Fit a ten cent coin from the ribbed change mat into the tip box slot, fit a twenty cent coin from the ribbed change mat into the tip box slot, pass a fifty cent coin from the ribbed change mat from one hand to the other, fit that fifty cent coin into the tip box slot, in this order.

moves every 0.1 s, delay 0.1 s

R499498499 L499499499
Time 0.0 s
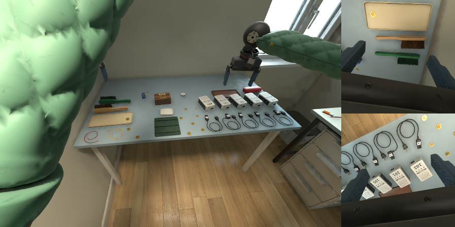C543 R582588396500600500400500508110e669550305 L399591416500600500400500508110e483477339

R498501500500502500500
R495504501500506500491
R491511504500513500500
R486517507500520500492
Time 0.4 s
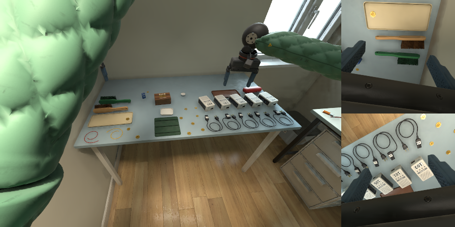C543 R581590396500600500401500514101e669551306 L399591416500600500400500508110e483477339

R482523509500526500500 L498499499
R479527511500530500491
R479529512500532499500
R478531512500534499492 L499499498
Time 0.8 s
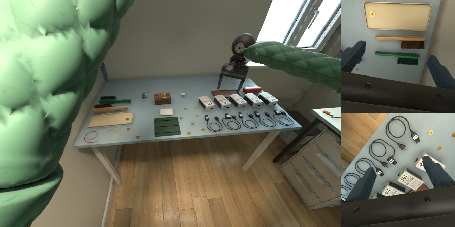C543 R574600401500600499414500551084e665555311 L399591416500600500400500508110e483477339

R478530511501534500500e481515520
R478530511501534500491e481516519
R478530512501534500500e479518520
R477531512501534500491e478519520 L499499499
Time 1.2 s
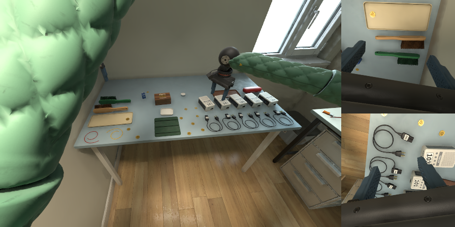C543 R565614406500600499449501586067e658560318 L399591415500600500400500508110e483477339

R478531512501534500500e478518519
R478531512500534500492
R478530512500534500500
R478530512501534500492
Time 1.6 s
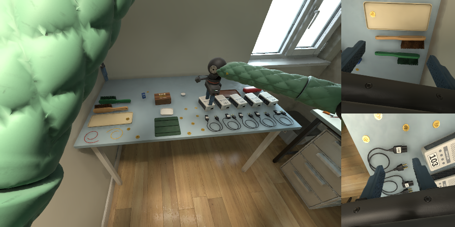C543 R557628412500600499496501600050e650567325 L400591415500600500400500508110e483477339

R478531511501533500500
R480530511501531500497
R483532509500526500500
R487533507500520500500
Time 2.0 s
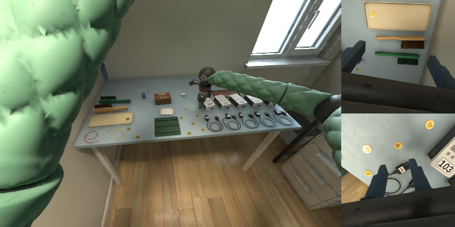C543 R548642417500600499542501591039e642575331 L400591415500600500400500508110e484477339

R491533503501513500500
R496529501501506500500
R498524500
R499516499
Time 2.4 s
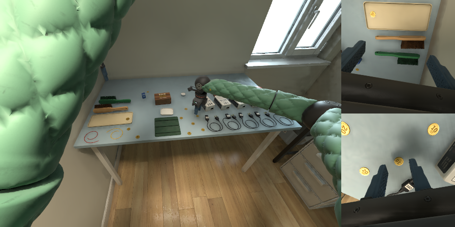C543 R546656419500600499557501582039e637583332 L400591415500600500400500508110e484477338

R499508499
hold
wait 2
R499498499
hold
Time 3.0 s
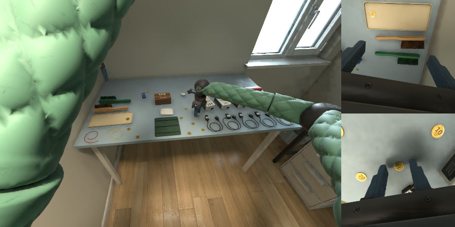C543 R546659419500600500556500583039e637585332 L400591415500600500400500508110e484477339

R498497498
R498496498
hold
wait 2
R499500499
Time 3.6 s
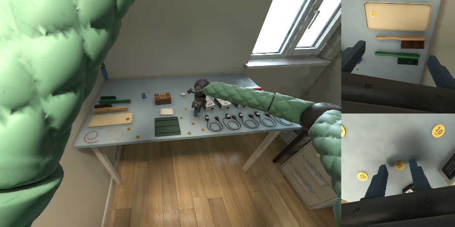C543 R545659419500600500556500583039e637585332 L400591415500600500400500508110e484477339

R499502499
R499504499
R499504500
R499504500500501499500
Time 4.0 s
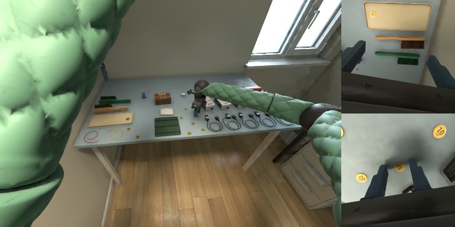C543 R545661419500600500556501583039e636586332 L400591415500600500400500508110e484477339

R500504499
R500504499
R500504499501500500461
R499503499
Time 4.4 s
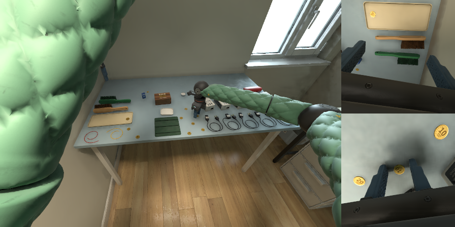C543 R546663419500600500557500582039e636587332 L400591415500600500400500508110e484477339

R499498499
hold
hold
hold
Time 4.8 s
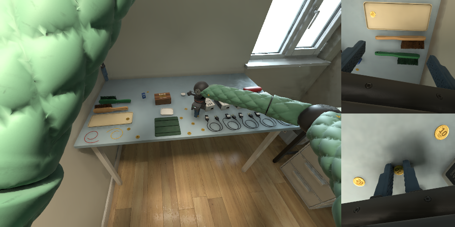C543 R545663419500600500557500582018e636587332 L400591415500600500400500508110e484477339

hold
hold
R499497499
R499491499
R498483499
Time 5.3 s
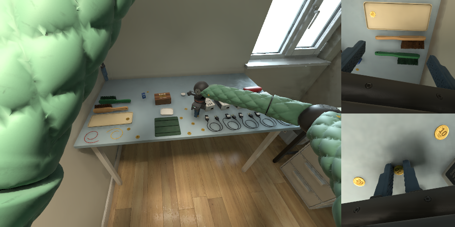C543 R545662419500600500557500582018e636587332 L400591415500600500400500508110e484477339

R493475499500498503500
R484470499500497506500
R468475499501494512500
R452484500502491519500
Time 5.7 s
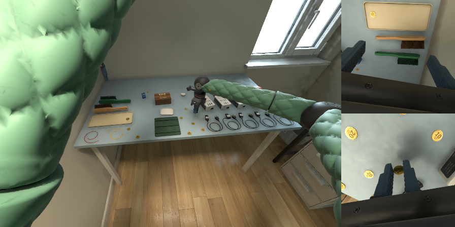C543 R541652419494600501554503584018e637584332 L400591415500600500400500508110e484477339

R441491500503490524500
R437492501504491526500
R434491502506491528500
R434488503507493530500
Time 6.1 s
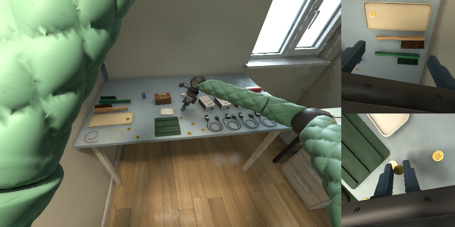C543 R517649420461592502539515591018e633592333 L400591415500600500400500508110e484477339

R435483505508495530500
R437479507509498530500
R440474511511502530500
R444472515511505530500
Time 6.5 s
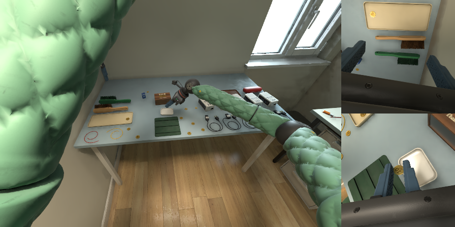C543 R491641423427568508526517595018e624607332 L400591415500600500400500508110e484477338

R451470521512509529500
R457470526512513527500
R468471531512518524500
R477475533511521521500
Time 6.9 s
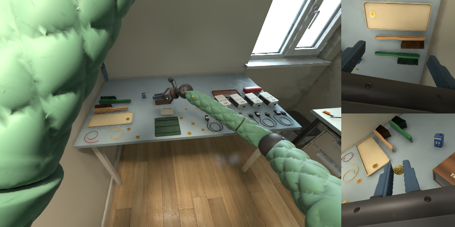C543 R470628434409528532536512592018e609627328 L400591415500600500400500508110e484477339

R489483529509521515500
R496489524506519509500
R499491521505517507500e473522493
R500495519504517506500e450547478
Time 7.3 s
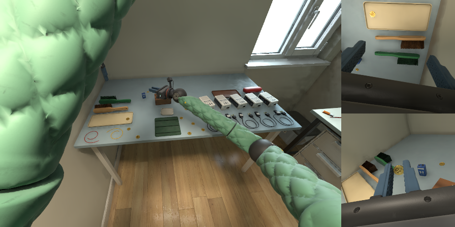C543 R468623445417510555556511582018e603632327 L400591415500600500400500508110e484477339

R504500519503519504500
R508503520502521502500
R510503517501519501500
R509505513501515500500
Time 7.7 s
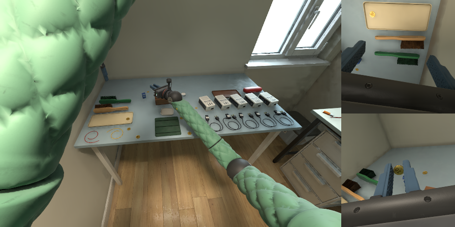C543 R470623454433504574574511566018e580653315 L400591415500600500400500508110e484477339

R507504508500510500500
R504501502
R502499499
hold
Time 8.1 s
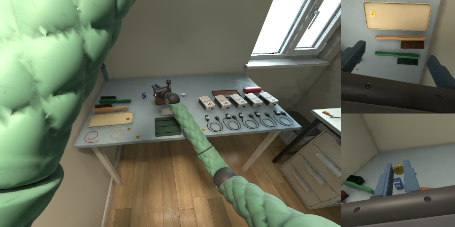C543 R472625457442504582581511557018e564661307 L400591416500600500400500508110e485477339

hold
hold
hold
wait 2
R500489497501499500500
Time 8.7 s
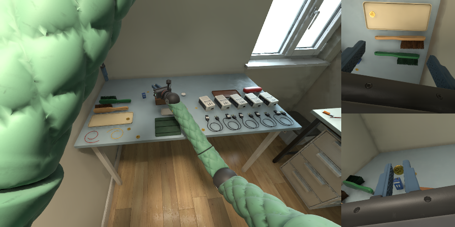C543 R472625457442504582581511557018e564661307 L400591415500600500400500508110e485477339

R498477496501498500500
R496464494500497500500
R494457493500496500500e508483521
R495461494500496500500e509482521
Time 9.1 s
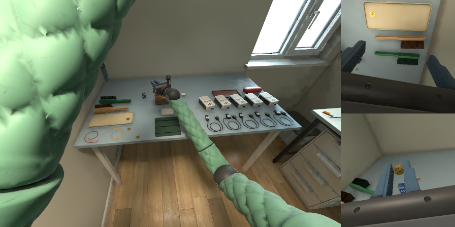C543 R470612455439504579579511560018e566657312 L400591416500600500400500508110e485477339

R496471495500497500500e508485517
R497483496e504490511
Re502495506
hold
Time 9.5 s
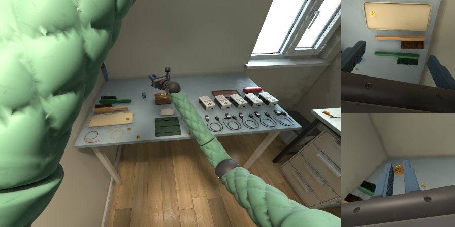C543 R469605454437504578578511562018e567654315 L400591415500600500400500508110e485477339

hold
R495504493501495496500
R489512486503490491500
R485518480506485487500
R481521475508482485500
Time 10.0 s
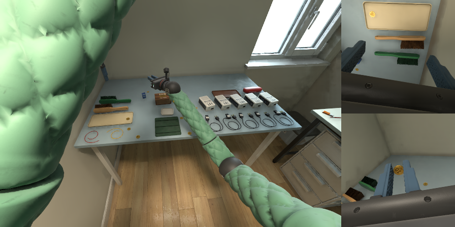C543 R467607452433506574574505567018e574652317 L400591415500600500400500508110e485477339

R480518473510480485500
R481513473512480487500
R485503477514483492500e535450528
R487495480514485496500e522460522
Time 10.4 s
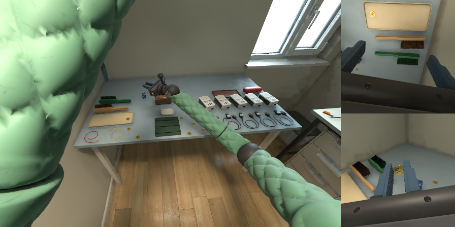C543 R458615441418512556553482583018e594635328 L400591415500600500400500508110e484477339

R488487484512489501500e505481512
R489478488511492505500
R491469491509495511500
R492461493506496516500
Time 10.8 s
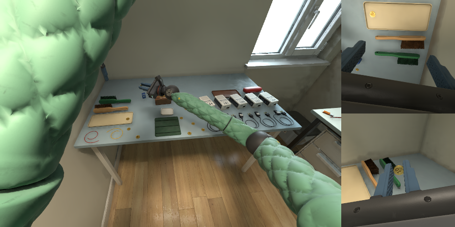C543 R453611435410503543539466585018e599626332 L400591415500600500400500508110e484477339

R495454496501498522500
R498451499495500526500
R501457502488501527500
R503466504483501525500
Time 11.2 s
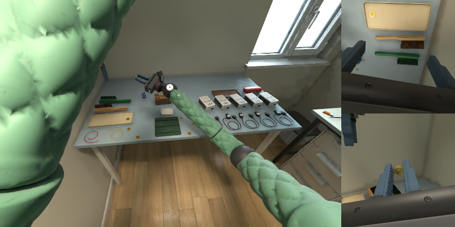C543 R450594434411477539544476586018e582643324 L400591415500600500400500508110e484477339

R503480507480502521500
R504492510478503518500
R504504513479505513500
R505514514481507507500
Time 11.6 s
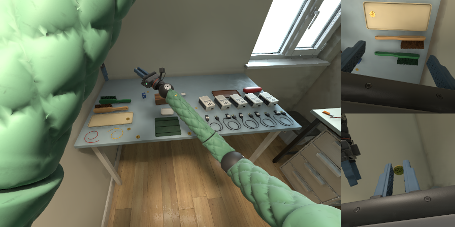C543 R451585438422463550548515586018e574648322 L400591415500600500400500508110e485477339

R508521514484509502500
R511526515487510498500e538455528
R516533518488514494500e531453526
R519539520489516492500e524456523
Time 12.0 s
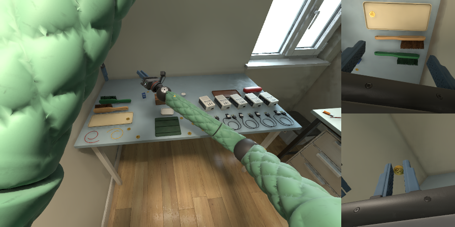C543 R454594444431472567556538573018e590632331 L400591415500600500400500508110e484477339

R520535517492515491500e514466518
R516527513494512492500e506478512 L500499498
R510514507496507494500e500489506
Re496497503
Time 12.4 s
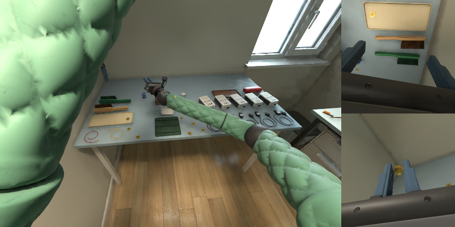C543 R462610452446489583575538554018e598617338 L400591415500600500400500508110e484477338

hold
hold
L500498499
hold
hold
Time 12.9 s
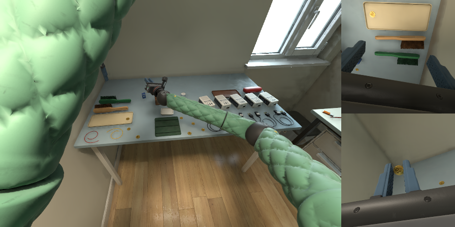C543 R462610452446491584576537553018e599617339 L400591415500600500400500508110e484477339

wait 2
R506505501500503497500
R514514504499507492500
R525527509497512486500
R534538513495516481500
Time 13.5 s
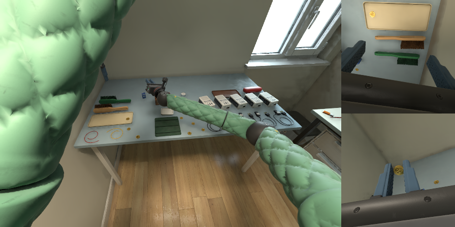C543 R466615454451495587582532547018e601613340 L400591415500600500400500508110e484477339

R540545514494519478500
R539546513494519478500
R530540510496515483500e489495506
R520534506497511488500
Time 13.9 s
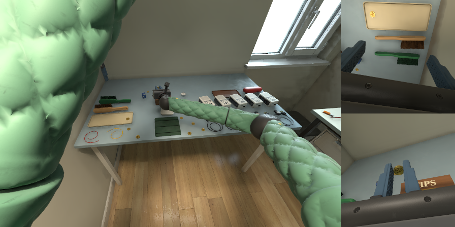C543 R480631459473512596596510525018e602608342 L400591415500600500400500508110e484477339

R510523502498506494500
R504514500499502498500
R501506499
hold
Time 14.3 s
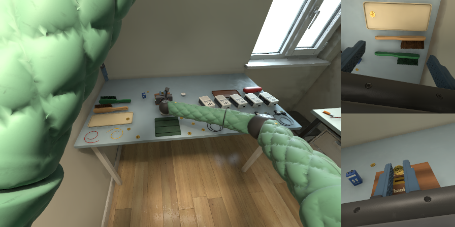C543 R485643461485517597599500515018e600608342 L400591415500600500400500508110e484477338

hold
hold
R500499499
R500502499
R501504498
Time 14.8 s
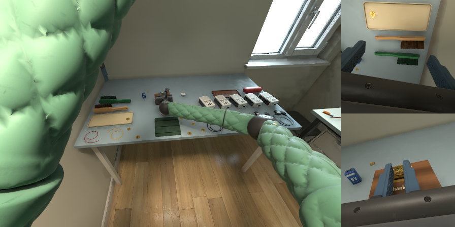C543 R485644461485517597599500516018e600609342 L400591415500600500400500508110e484477339

R501504498
R501503498
R500503498
R500502498
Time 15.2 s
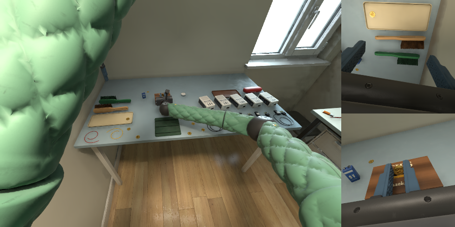C543 R486646461485517597599500516018e599610342 L400591415500600500400500508110e484477338

hold
R500499499
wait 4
R501498500
hold
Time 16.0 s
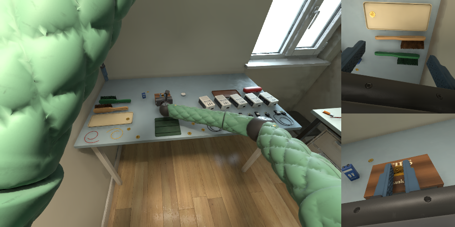C543 R485647460485517597599500516018e599611342 L400591415500600500400500508110e484477339

R501498499
hold
hold
R500498499500500500510
R500498499500500500509
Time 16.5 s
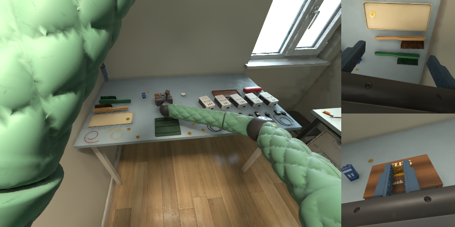C543 R486647461485517597599500516018e599611341 L400591415500600500400500508110e484477339

hold
hold
hold
hold
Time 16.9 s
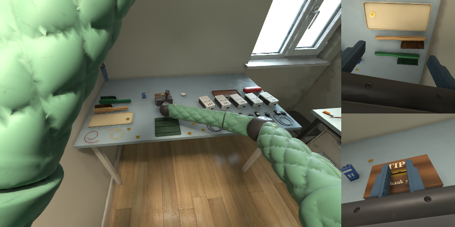C543 R486647461485517597599500516027e599611342 L400591415500600500400500508110e484477339

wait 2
R500494499500500500503
R501489498499500500507
R504484496498501500500
R508482492495502500503
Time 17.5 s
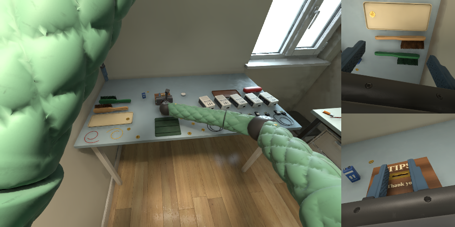C543 R486645460485518597599500515034e600610342 L400591415500600500400500508110e484477338

R516484484489503501500
R524489476482505502500
R532496467476507502500
R537502460471508502500 L501498499
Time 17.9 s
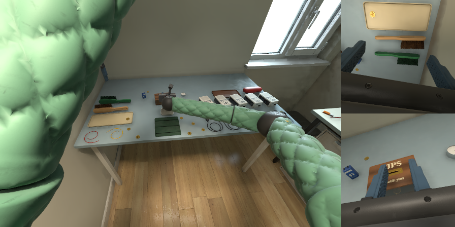C543 R494640453490536593599505509037e608604342 L400591415500600500400500508110e484477338

R541506456469509503500e529479495
R542506454468510503500e529481493
R540506453468509502500e525488491
R540505453467509502500
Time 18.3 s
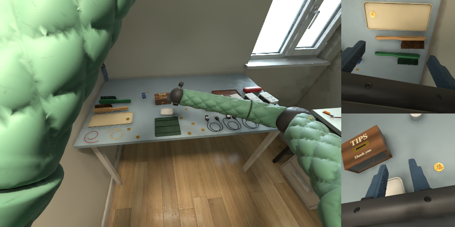C543 R512643432499575566599510491037e624594337 L400591415500600500400500508110e484477339

R542504452466509502500 L499499499
R539504452468509503500
R538505453469509503500
R534508458472508502500
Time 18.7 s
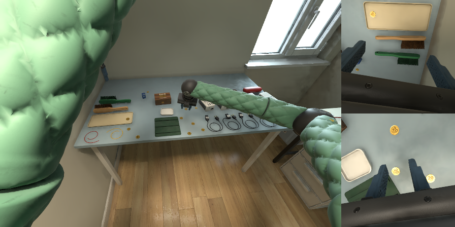C543 R527645415501595530597507476037e633592333 L400591415500600500400500508110e484477339

R526513467478507501500
R519520475483505501500
R510524486490503500500
R504525494
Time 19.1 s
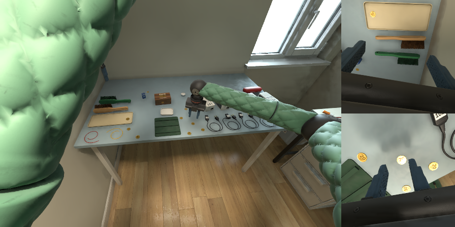C543 R537651403500600502595501467037e639594327 L400591416500600500400500508110e484478339

R499519497
R499512498
R500505499500500500500
hold
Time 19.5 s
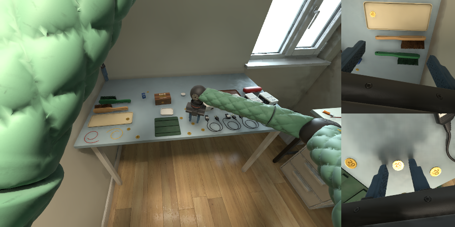C543 R538659401500600500594500467037e639598326 L400591415500600500400500508110e484478339

hold
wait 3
R498498500
hold
R498499499
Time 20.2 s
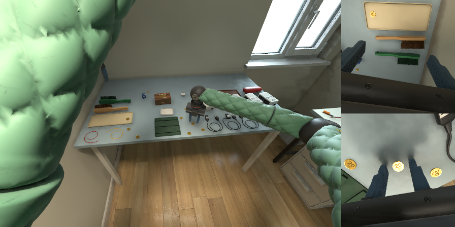C543 R538659402500600500594500467037e639598326 L400591415500600500400500508110e484478339

hold
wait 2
R499499499
R499502499
R499504499
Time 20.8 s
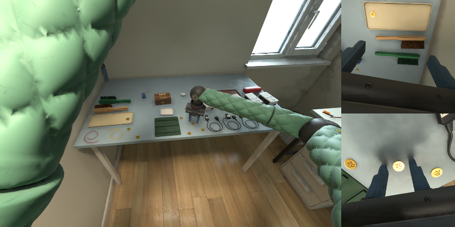C543 R538660402500600500594500467037e639598326 L400591415500600500400500508110e484478339

R499504500
R499504500
R499505499
R499504498500500500462
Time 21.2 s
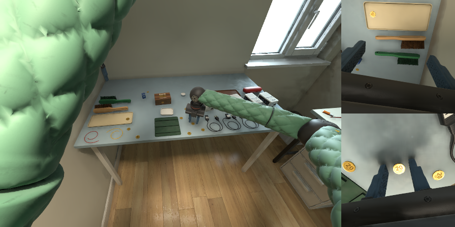C543 R538662402500600500594500467037e638599326 L400591415500600500400500508110e484478339

R499503499
R499498499
hold
hold
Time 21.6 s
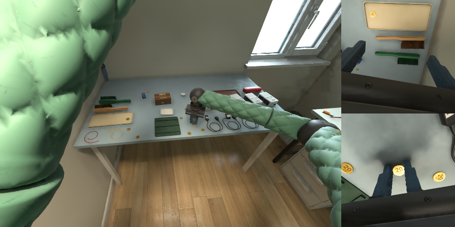C543 R538663402500600500594500467021e638600326 L400591416500600500400500508110e484478339

hold
hold
hold
R499493499
R498486500
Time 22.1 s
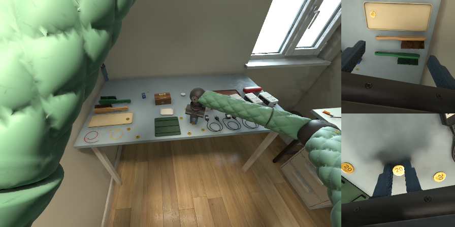C543 R538663402500600500594500467021e638600326 L400591415500600500400500508110e484478339

R494479505503499500500
R489475511508498499500
R481474521515496498500
R473477531521494498500
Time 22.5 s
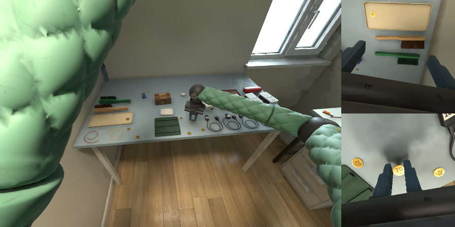C543 R535655405501600508595502469021e637596329 L400591415500600500400500508110e484478339

R464482540527492498500
R461486545530491497500
R458487547532491497500
R457487548533491497500
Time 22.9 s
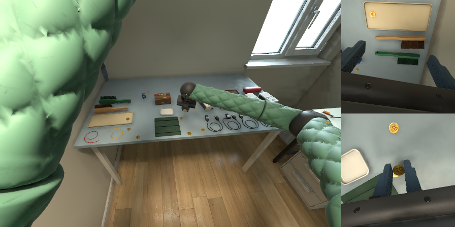C543 R523648420501592539598507480021e630595334 L400591416500600500400500508110e484478339

R457486547534490498500
R457485545534490498500
R457485544533490497500
R457485543533490497500
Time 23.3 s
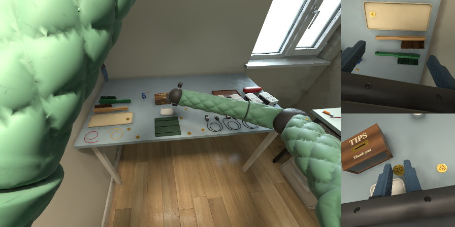C543 R505643441497564577600509497021e618598339 L400591415500600500400500508110e484478339

R460490539530491498500
R467496531526493498500
R477501521519495499500
R486506512512496499500
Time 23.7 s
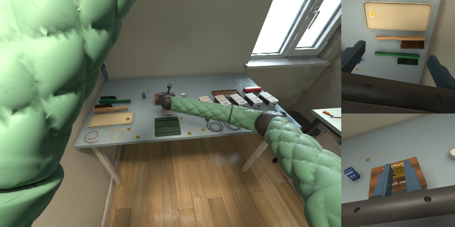C543 R489639458488528595599502512021e604605343 L400591415500600500400500508110e484477339

R493508505
R498508501502499500500
hold
hold
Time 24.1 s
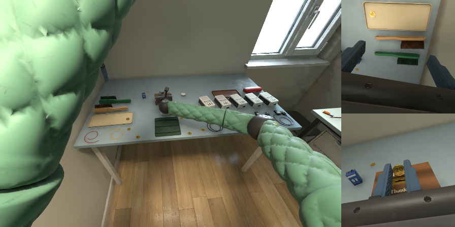C543 R485643461485518597599500516021e599609342 L400591415500600500400500508110e485477338

hold
hold
R501499499
R502499499
hold
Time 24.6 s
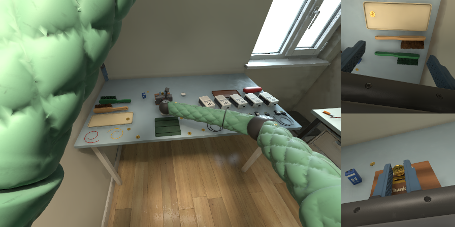C543 R485643461485518597599500516021e600610342 L400591415500600500400500508110e484477339

hold
hold
R501499498
R501501498
R500503498
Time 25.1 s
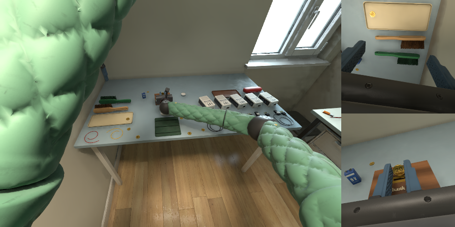C543 R486644461485518597599500516021e600610342 L400591415500600500400500508110e485477339

R500504498
R500505498
R500504498e494502501
R500503498
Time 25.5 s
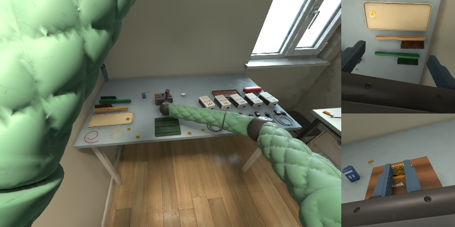C543 R486646461485518597599500516021e600611341 L400591415500600500400500508110e484477339

R501501498
hold
hold
R500498499500500500510
R500498499501500500509
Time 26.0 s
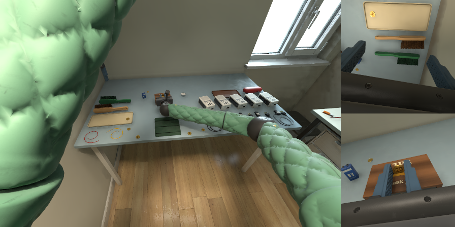C543 R486647460485518597599500516021e600611341 L400591415500600500400500508110e484477339

hold
hold
hold
hold
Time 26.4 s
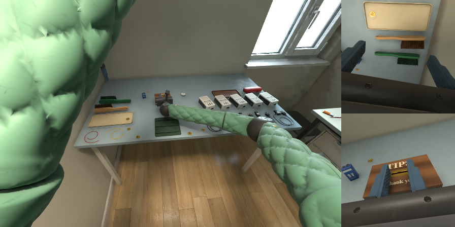C543 R486647460485517597599500516030e600611341 L400591415500600500400500508110e484477339

hold
R500494499 L502500499500501498497
R500490498499500500505 L505503500501502496490
R502485496498501500500 L508506502501503494500
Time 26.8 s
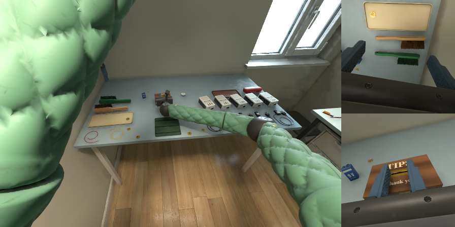C543 R486646460485517597599500516030e600610342 L401592415502600500400502509110e483477339

R505482491496502500508 L511509503501504491481
R511483483491503501500 L514512504501505488500
R516488473486504501500 L516513504502506487472
R523495461480506502500 L518513504502506486500
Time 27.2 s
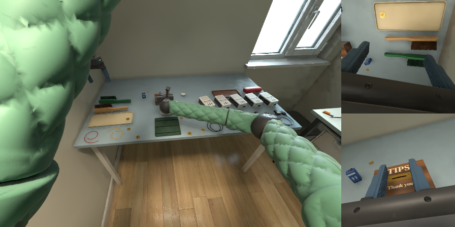C543 R488641457487524596599502513038e604607342 L405596417513599501402513514091e477475340

R529500452475507502500 L518513505502506485491e473511516
R531504448472508502500 L517513505502506486500e481520519
R530506447472508502500e524488493 L517514504502506486490e488526520
R531506445471509503500 L518515504502506486500e490529521
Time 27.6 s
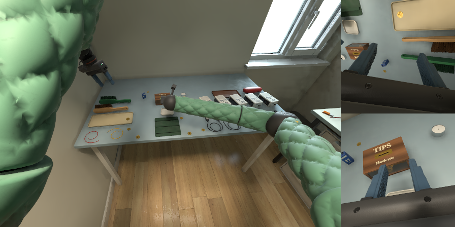C543 R499641439494553585600507502038e616601339 L412602420533595501408531523072e468477344

R531504445471508503500 L517513505502506486491e491530521
R531504444471508502500 L516513505502506486500e491532521
R531504444471508502500 L516513504502506486490e491534521
R530504442471509502500 L516513504502506486500e492536521
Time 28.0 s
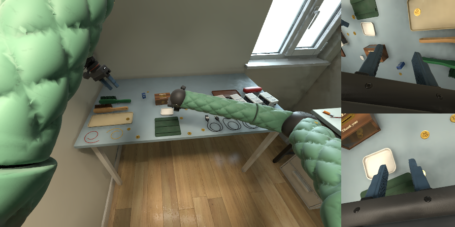C543 R513643413500585553599509485038e630597333 L420609422553585499420550533044e464488352

R530503443471509502500 L516513504502506485490e492537520
R527504447473508502500 L516513504502506485500e492539520
R524508453476507502500 L515513503502506486491e493538518
R519514462481505501500 L516513504502507486500e494541518
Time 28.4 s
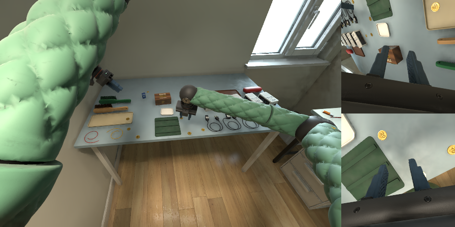C543 R524645393501598521596505473038e637598328 L426615424568574496434563540033e463497356

R513520474487503501500 L515512504502506486493e493539516
R506524485492502500500 L513511503501505487500e489534514
R502524494 L510509502501504489497
R499518498 L506506501501503492500
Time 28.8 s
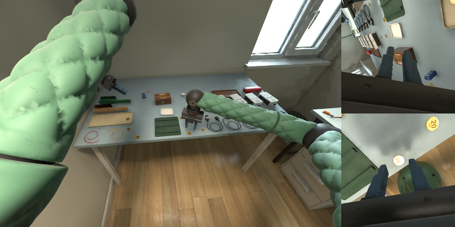C543 R530653381500600501594500467038e641602322 L432620426580559490451574546017e461509362

R499512499 L504503501501502495500
hold
R500501498 L501499499
hold
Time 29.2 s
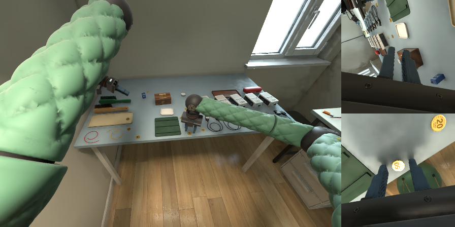C543 R530659381501600500594499467038e641605321 L435623427584553488459577549014e458512363

R500499499
hold
hold
L499498498
R498498500
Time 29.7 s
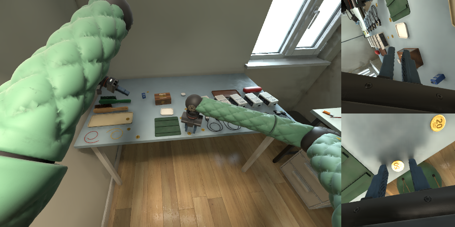C543 R530659381500600500594500467038e641605321 L435623427584553488459577549014e458512363

L499498498
R499499499
hold
hold
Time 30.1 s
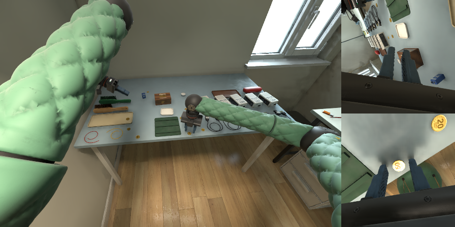C543 R530659381501600500594500467038e640605321 L435623426584553488459577549014e458512363

R499500499
R499502499
R500504499
R500504500500501501500
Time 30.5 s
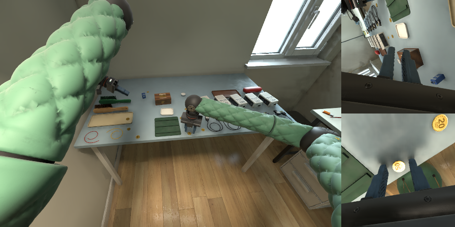C543 R529660381501600500594500467038e640605321 L435623426584553488459577549014e458512363

R499504500
R499505499500500500500
R499505499500500500462
R500503499500500500500
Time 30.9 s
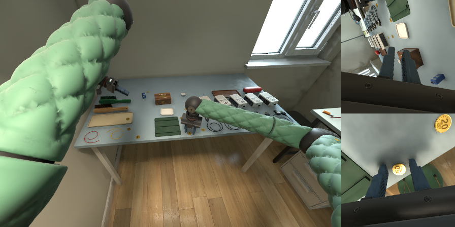C543 R529663381500600500594500466038e640606321 L435623426584553488459577549014e458512363

R500499499
hold
hold
hold
hold
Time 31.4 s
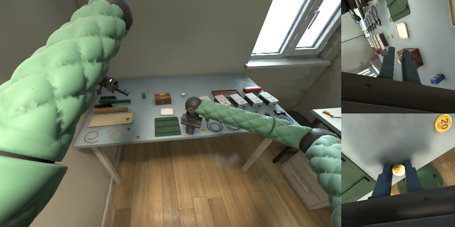C543 R530663381500600500594500466023e640607321 L435623426584553488459577549014e458512363

hold
R499493499
R498486500
R493478503500503502500
R486474505500507504500
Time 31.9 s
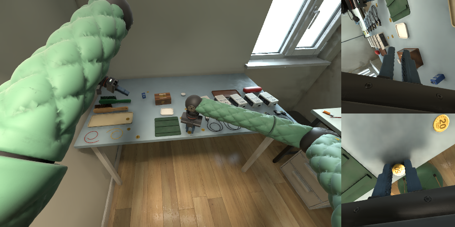C543 R529660382499600500594500466023e640606321 L435623426584553488459577549014e458512363

R475474511501513506500
R464475517502518509500
R453480523502523512500 L500500499
R447485526502527514500 L502501499
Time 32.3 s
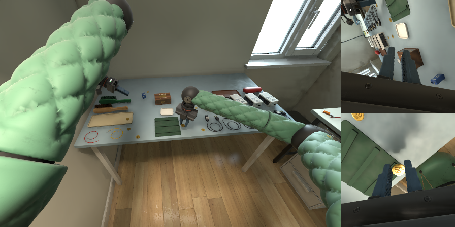C543 R517649388489599503584511447023e635606325 L435623426584553488459577549014e458512363

R443486528502529515500 L504502499
R443486529503530516500 L504502498
R444486529503529516500 L503501498
R445486528503529516500 L503500498
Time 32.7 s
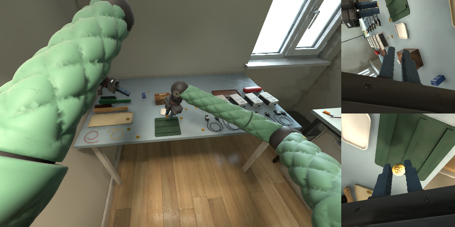C543 R494644400471595513551527418023e620614331 L436624426584553488459577549014e460512363

R444485530503530516500 L504501498
R446486530503529515500 L506502498
R445485530503529515500 L509503498
R448485529503528515500 L511504498
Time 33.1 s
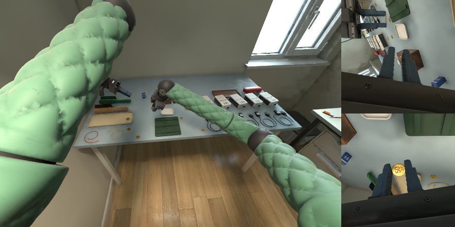C543 R471638413460586531506536407023e601622334 L438625426584553488459577549014e461513363

R456488525503525513500 L512505497
R467490519502520510500 L512506497
R478492512502513507500 L512505497
R488495506502507504500 L511503497
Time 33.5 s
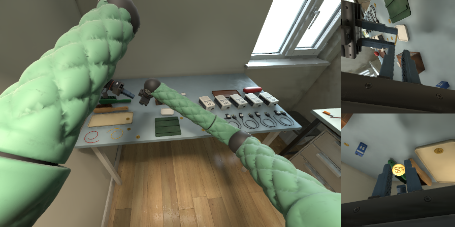C543 R454634423459579546470536412023e582628336 L443628425584553488459577549014e464514363

R496497503501504502500 L508501498
L506501498
hold
hold
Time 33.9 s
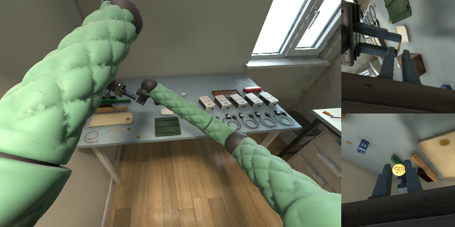C543 R452634424459577549464536414023e578629336 L446630425584553488459577549014e466515363

hold
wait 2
R503498498 L503497499
hold
hold
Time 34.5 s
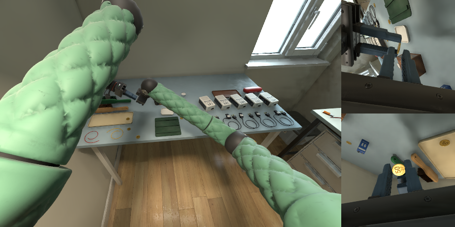C543 R452634424459577549465536414023e578629336 L446630425584553488459577549014e466515362

R501498499 L501498499
hold
hold
L504500498500501500500
L507503498
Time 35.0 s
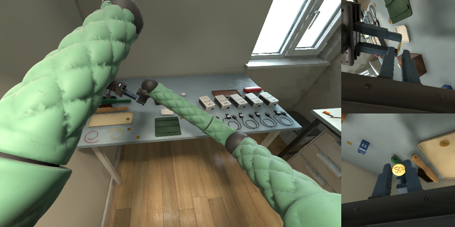C543 R452634424459577549465536414023e578629336 L446629425584553488459577549014e467514362

L509505498
L509504498
L507502498
L505500498
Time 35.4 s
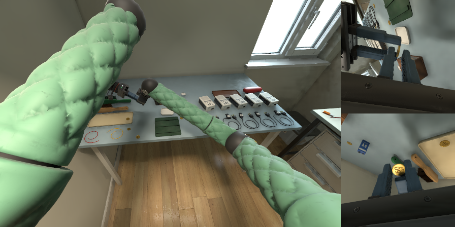C543 R452634424459577549465536414023e578629336 L450632424584553487459577549014e468516362

hold
L501499499
L501499499500500500486
hold
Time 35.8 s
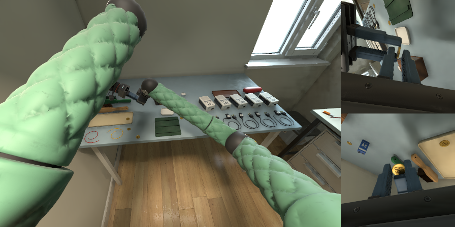C543 R452634424459577549465536414023e578629336 L450632424584553487459577549014e469516362

L501498499
hold
hold
hold
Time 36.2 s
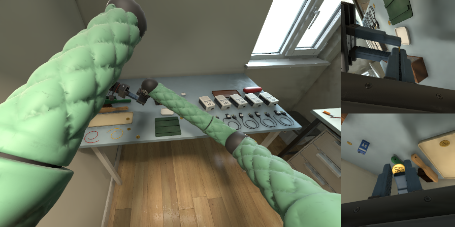C543 R452634424459577549465536414023e578629336 L450632424584552487459577549001e469516362

hold
hold
L500498499
hold
hold
R501498499500500500517
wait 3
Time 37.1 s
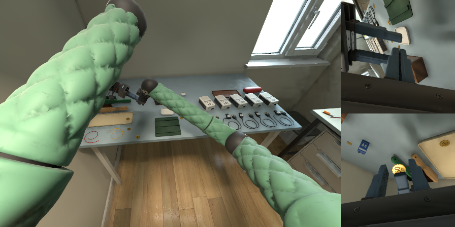C543 R452634424459577549465536414040e578629336 L450632424584552487459577549001e469516362

R501498498
R502496497 L499497499
R504494496 L497495499
R507489491 L498494503503502501500
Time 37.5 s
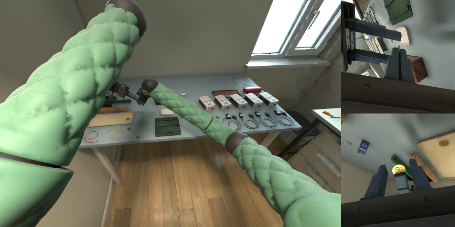C543 R453633424459577549465536414040e578629336 L450632424584552487459577549001e468516362

R512484485 L503495509506504502500
R519481479 L514497518511507504500
R526481473 L527501527518510506500
R529481467 L539503533522513507500
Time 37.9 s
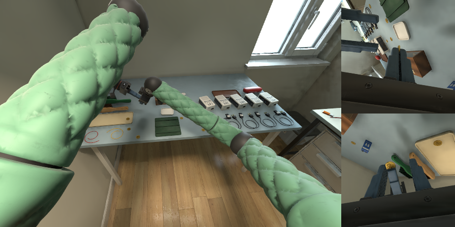C543 R459627417459577549465536414040e584629335 L453631430581557488461569561001e470516362

R531482466 L542505535523514508500
R531482465 L543505537525515508500
R529483466 L542505537525514508500
R525486470 L540506537524513508500e516522500
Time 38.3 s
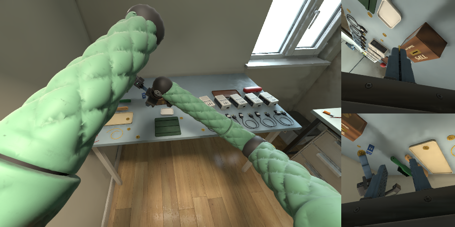C543 R471620403459577549464536414040e595630331 L469634446572569493471539587001e481520360

R519489478e520498494 L536508533521512507500
R511493487 L527512525517509505500
L517517516511506503500
R499499498 L508517508506502502500
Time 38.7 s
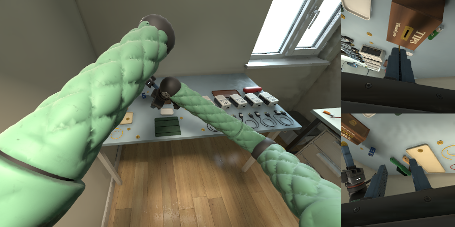C543 R478616395459577549464536414040e604630328 L483638459565576502484512598001e488525358

L502513502
L499506499501500500500
R500498498
L499499498
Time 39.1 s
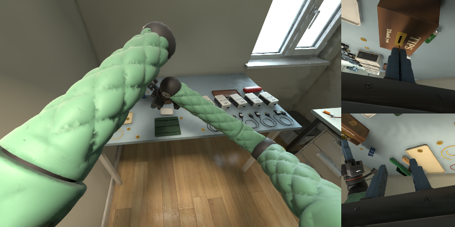C543 R478616395459577549465536414040e604630328 L485644460564576503485509598001e489530359

hold
hold
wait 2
R497499499 L498498499
R496499499 L497498499
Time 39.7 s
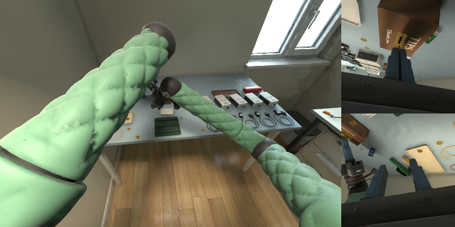C543 R478616395459577549465536414040e604630328 L485644460564576503485509598001e489530359

hold
L499499499
hold
hold
L500499498
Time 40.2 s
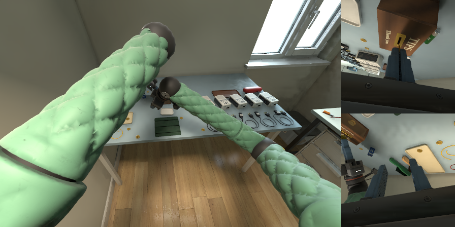C543 R477616395459577549465536414040e604630328 L484644460564576503485509598001e489530359

L500502498
L500504498500499499500
L500504498
L500504498
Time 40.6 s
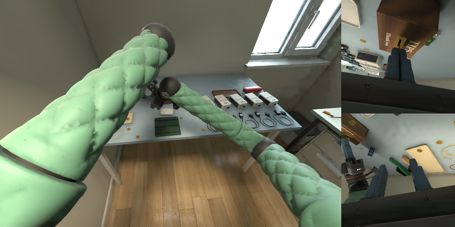C543 R477616395459577549465536414040e604630328 L484646460565576504484509598001e489531359

L500504498
L500504498
L499503498
hold
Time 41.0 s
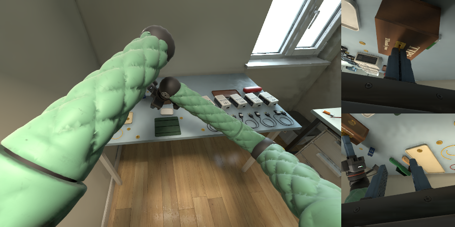C543 R477616395459577549465536414040e604630328 L485648459565576504484509598001e489532360

hold
hold
L500498499
hold
L501498499
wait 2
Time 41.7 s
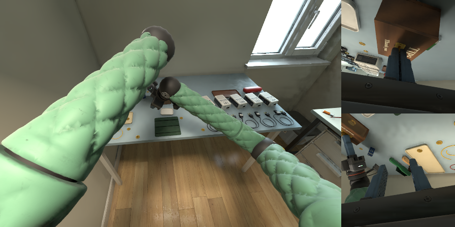C543 R477616395459577549465536414040e604630328 L485648459565576504484509598001e489532360

L500498499
hold
L500498499500500500513
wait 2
L499498499
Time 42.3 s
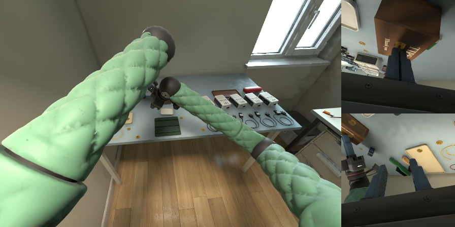C543 R477616395459577549465536414040e604630328 L485648460565576504484509598014e489532360

hold
hold
R509498497 L498492499500500500503
R521497495 L496485498500500500511
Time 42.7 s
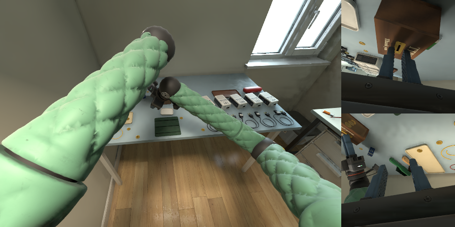C543 R477616395459577549465536414040e604630328 L485648460565576504484509598014e489532360

R536496492 L491477498
R546495490 L484471497500500500509
R550495489 L475467497
R547495490 L470467497500500500504
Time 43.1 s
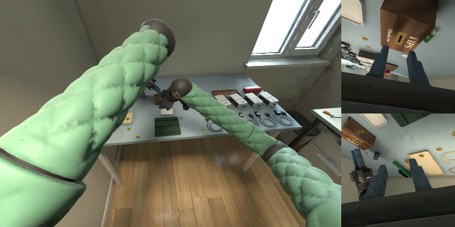C543 R491615392459577549465536414040e616629322 L481640459565576504484509598034e489527358

R539496491 L471472498
R527497494 L478480498
R514498497 L488490498
L496496499
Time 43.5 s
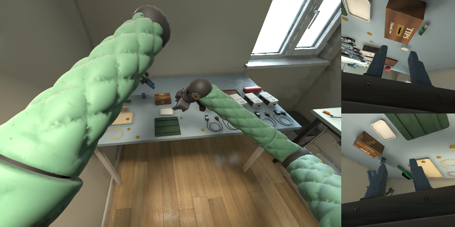C543 R508614390459577549464536414040e631627314 L470629459565576504484509598038e484520359

R499499499
hold
hold
R499498498
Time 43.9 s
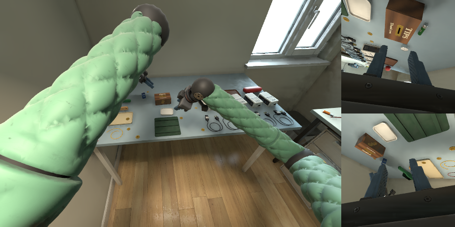C543 R509614389459577549465536414040e632627313 L469628459565576504484509598038e484520359

hold
hold
hold
hold
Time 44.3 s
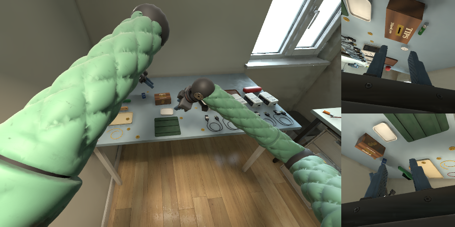C543 R509614389459577549465536414040e632627313 L469628459565576504484509598038e484520359

hold
hold
hold
hold
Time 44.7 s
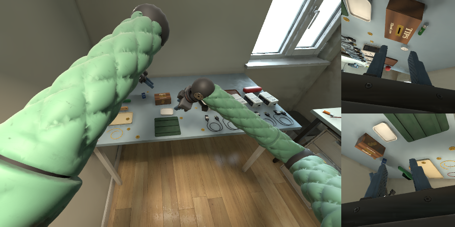C543 R509614389459577549465536414040e632627313 L469628459565576504484509598038e484520359

hold
hold
hold
hold
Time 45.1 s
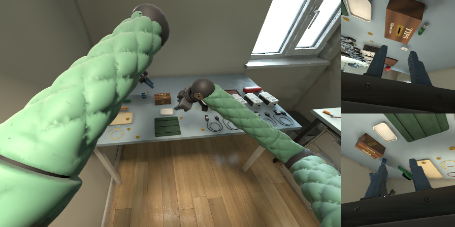C543 R509614389459577549465536414040e632627313 L469628459565576504484509598038e484520359

done
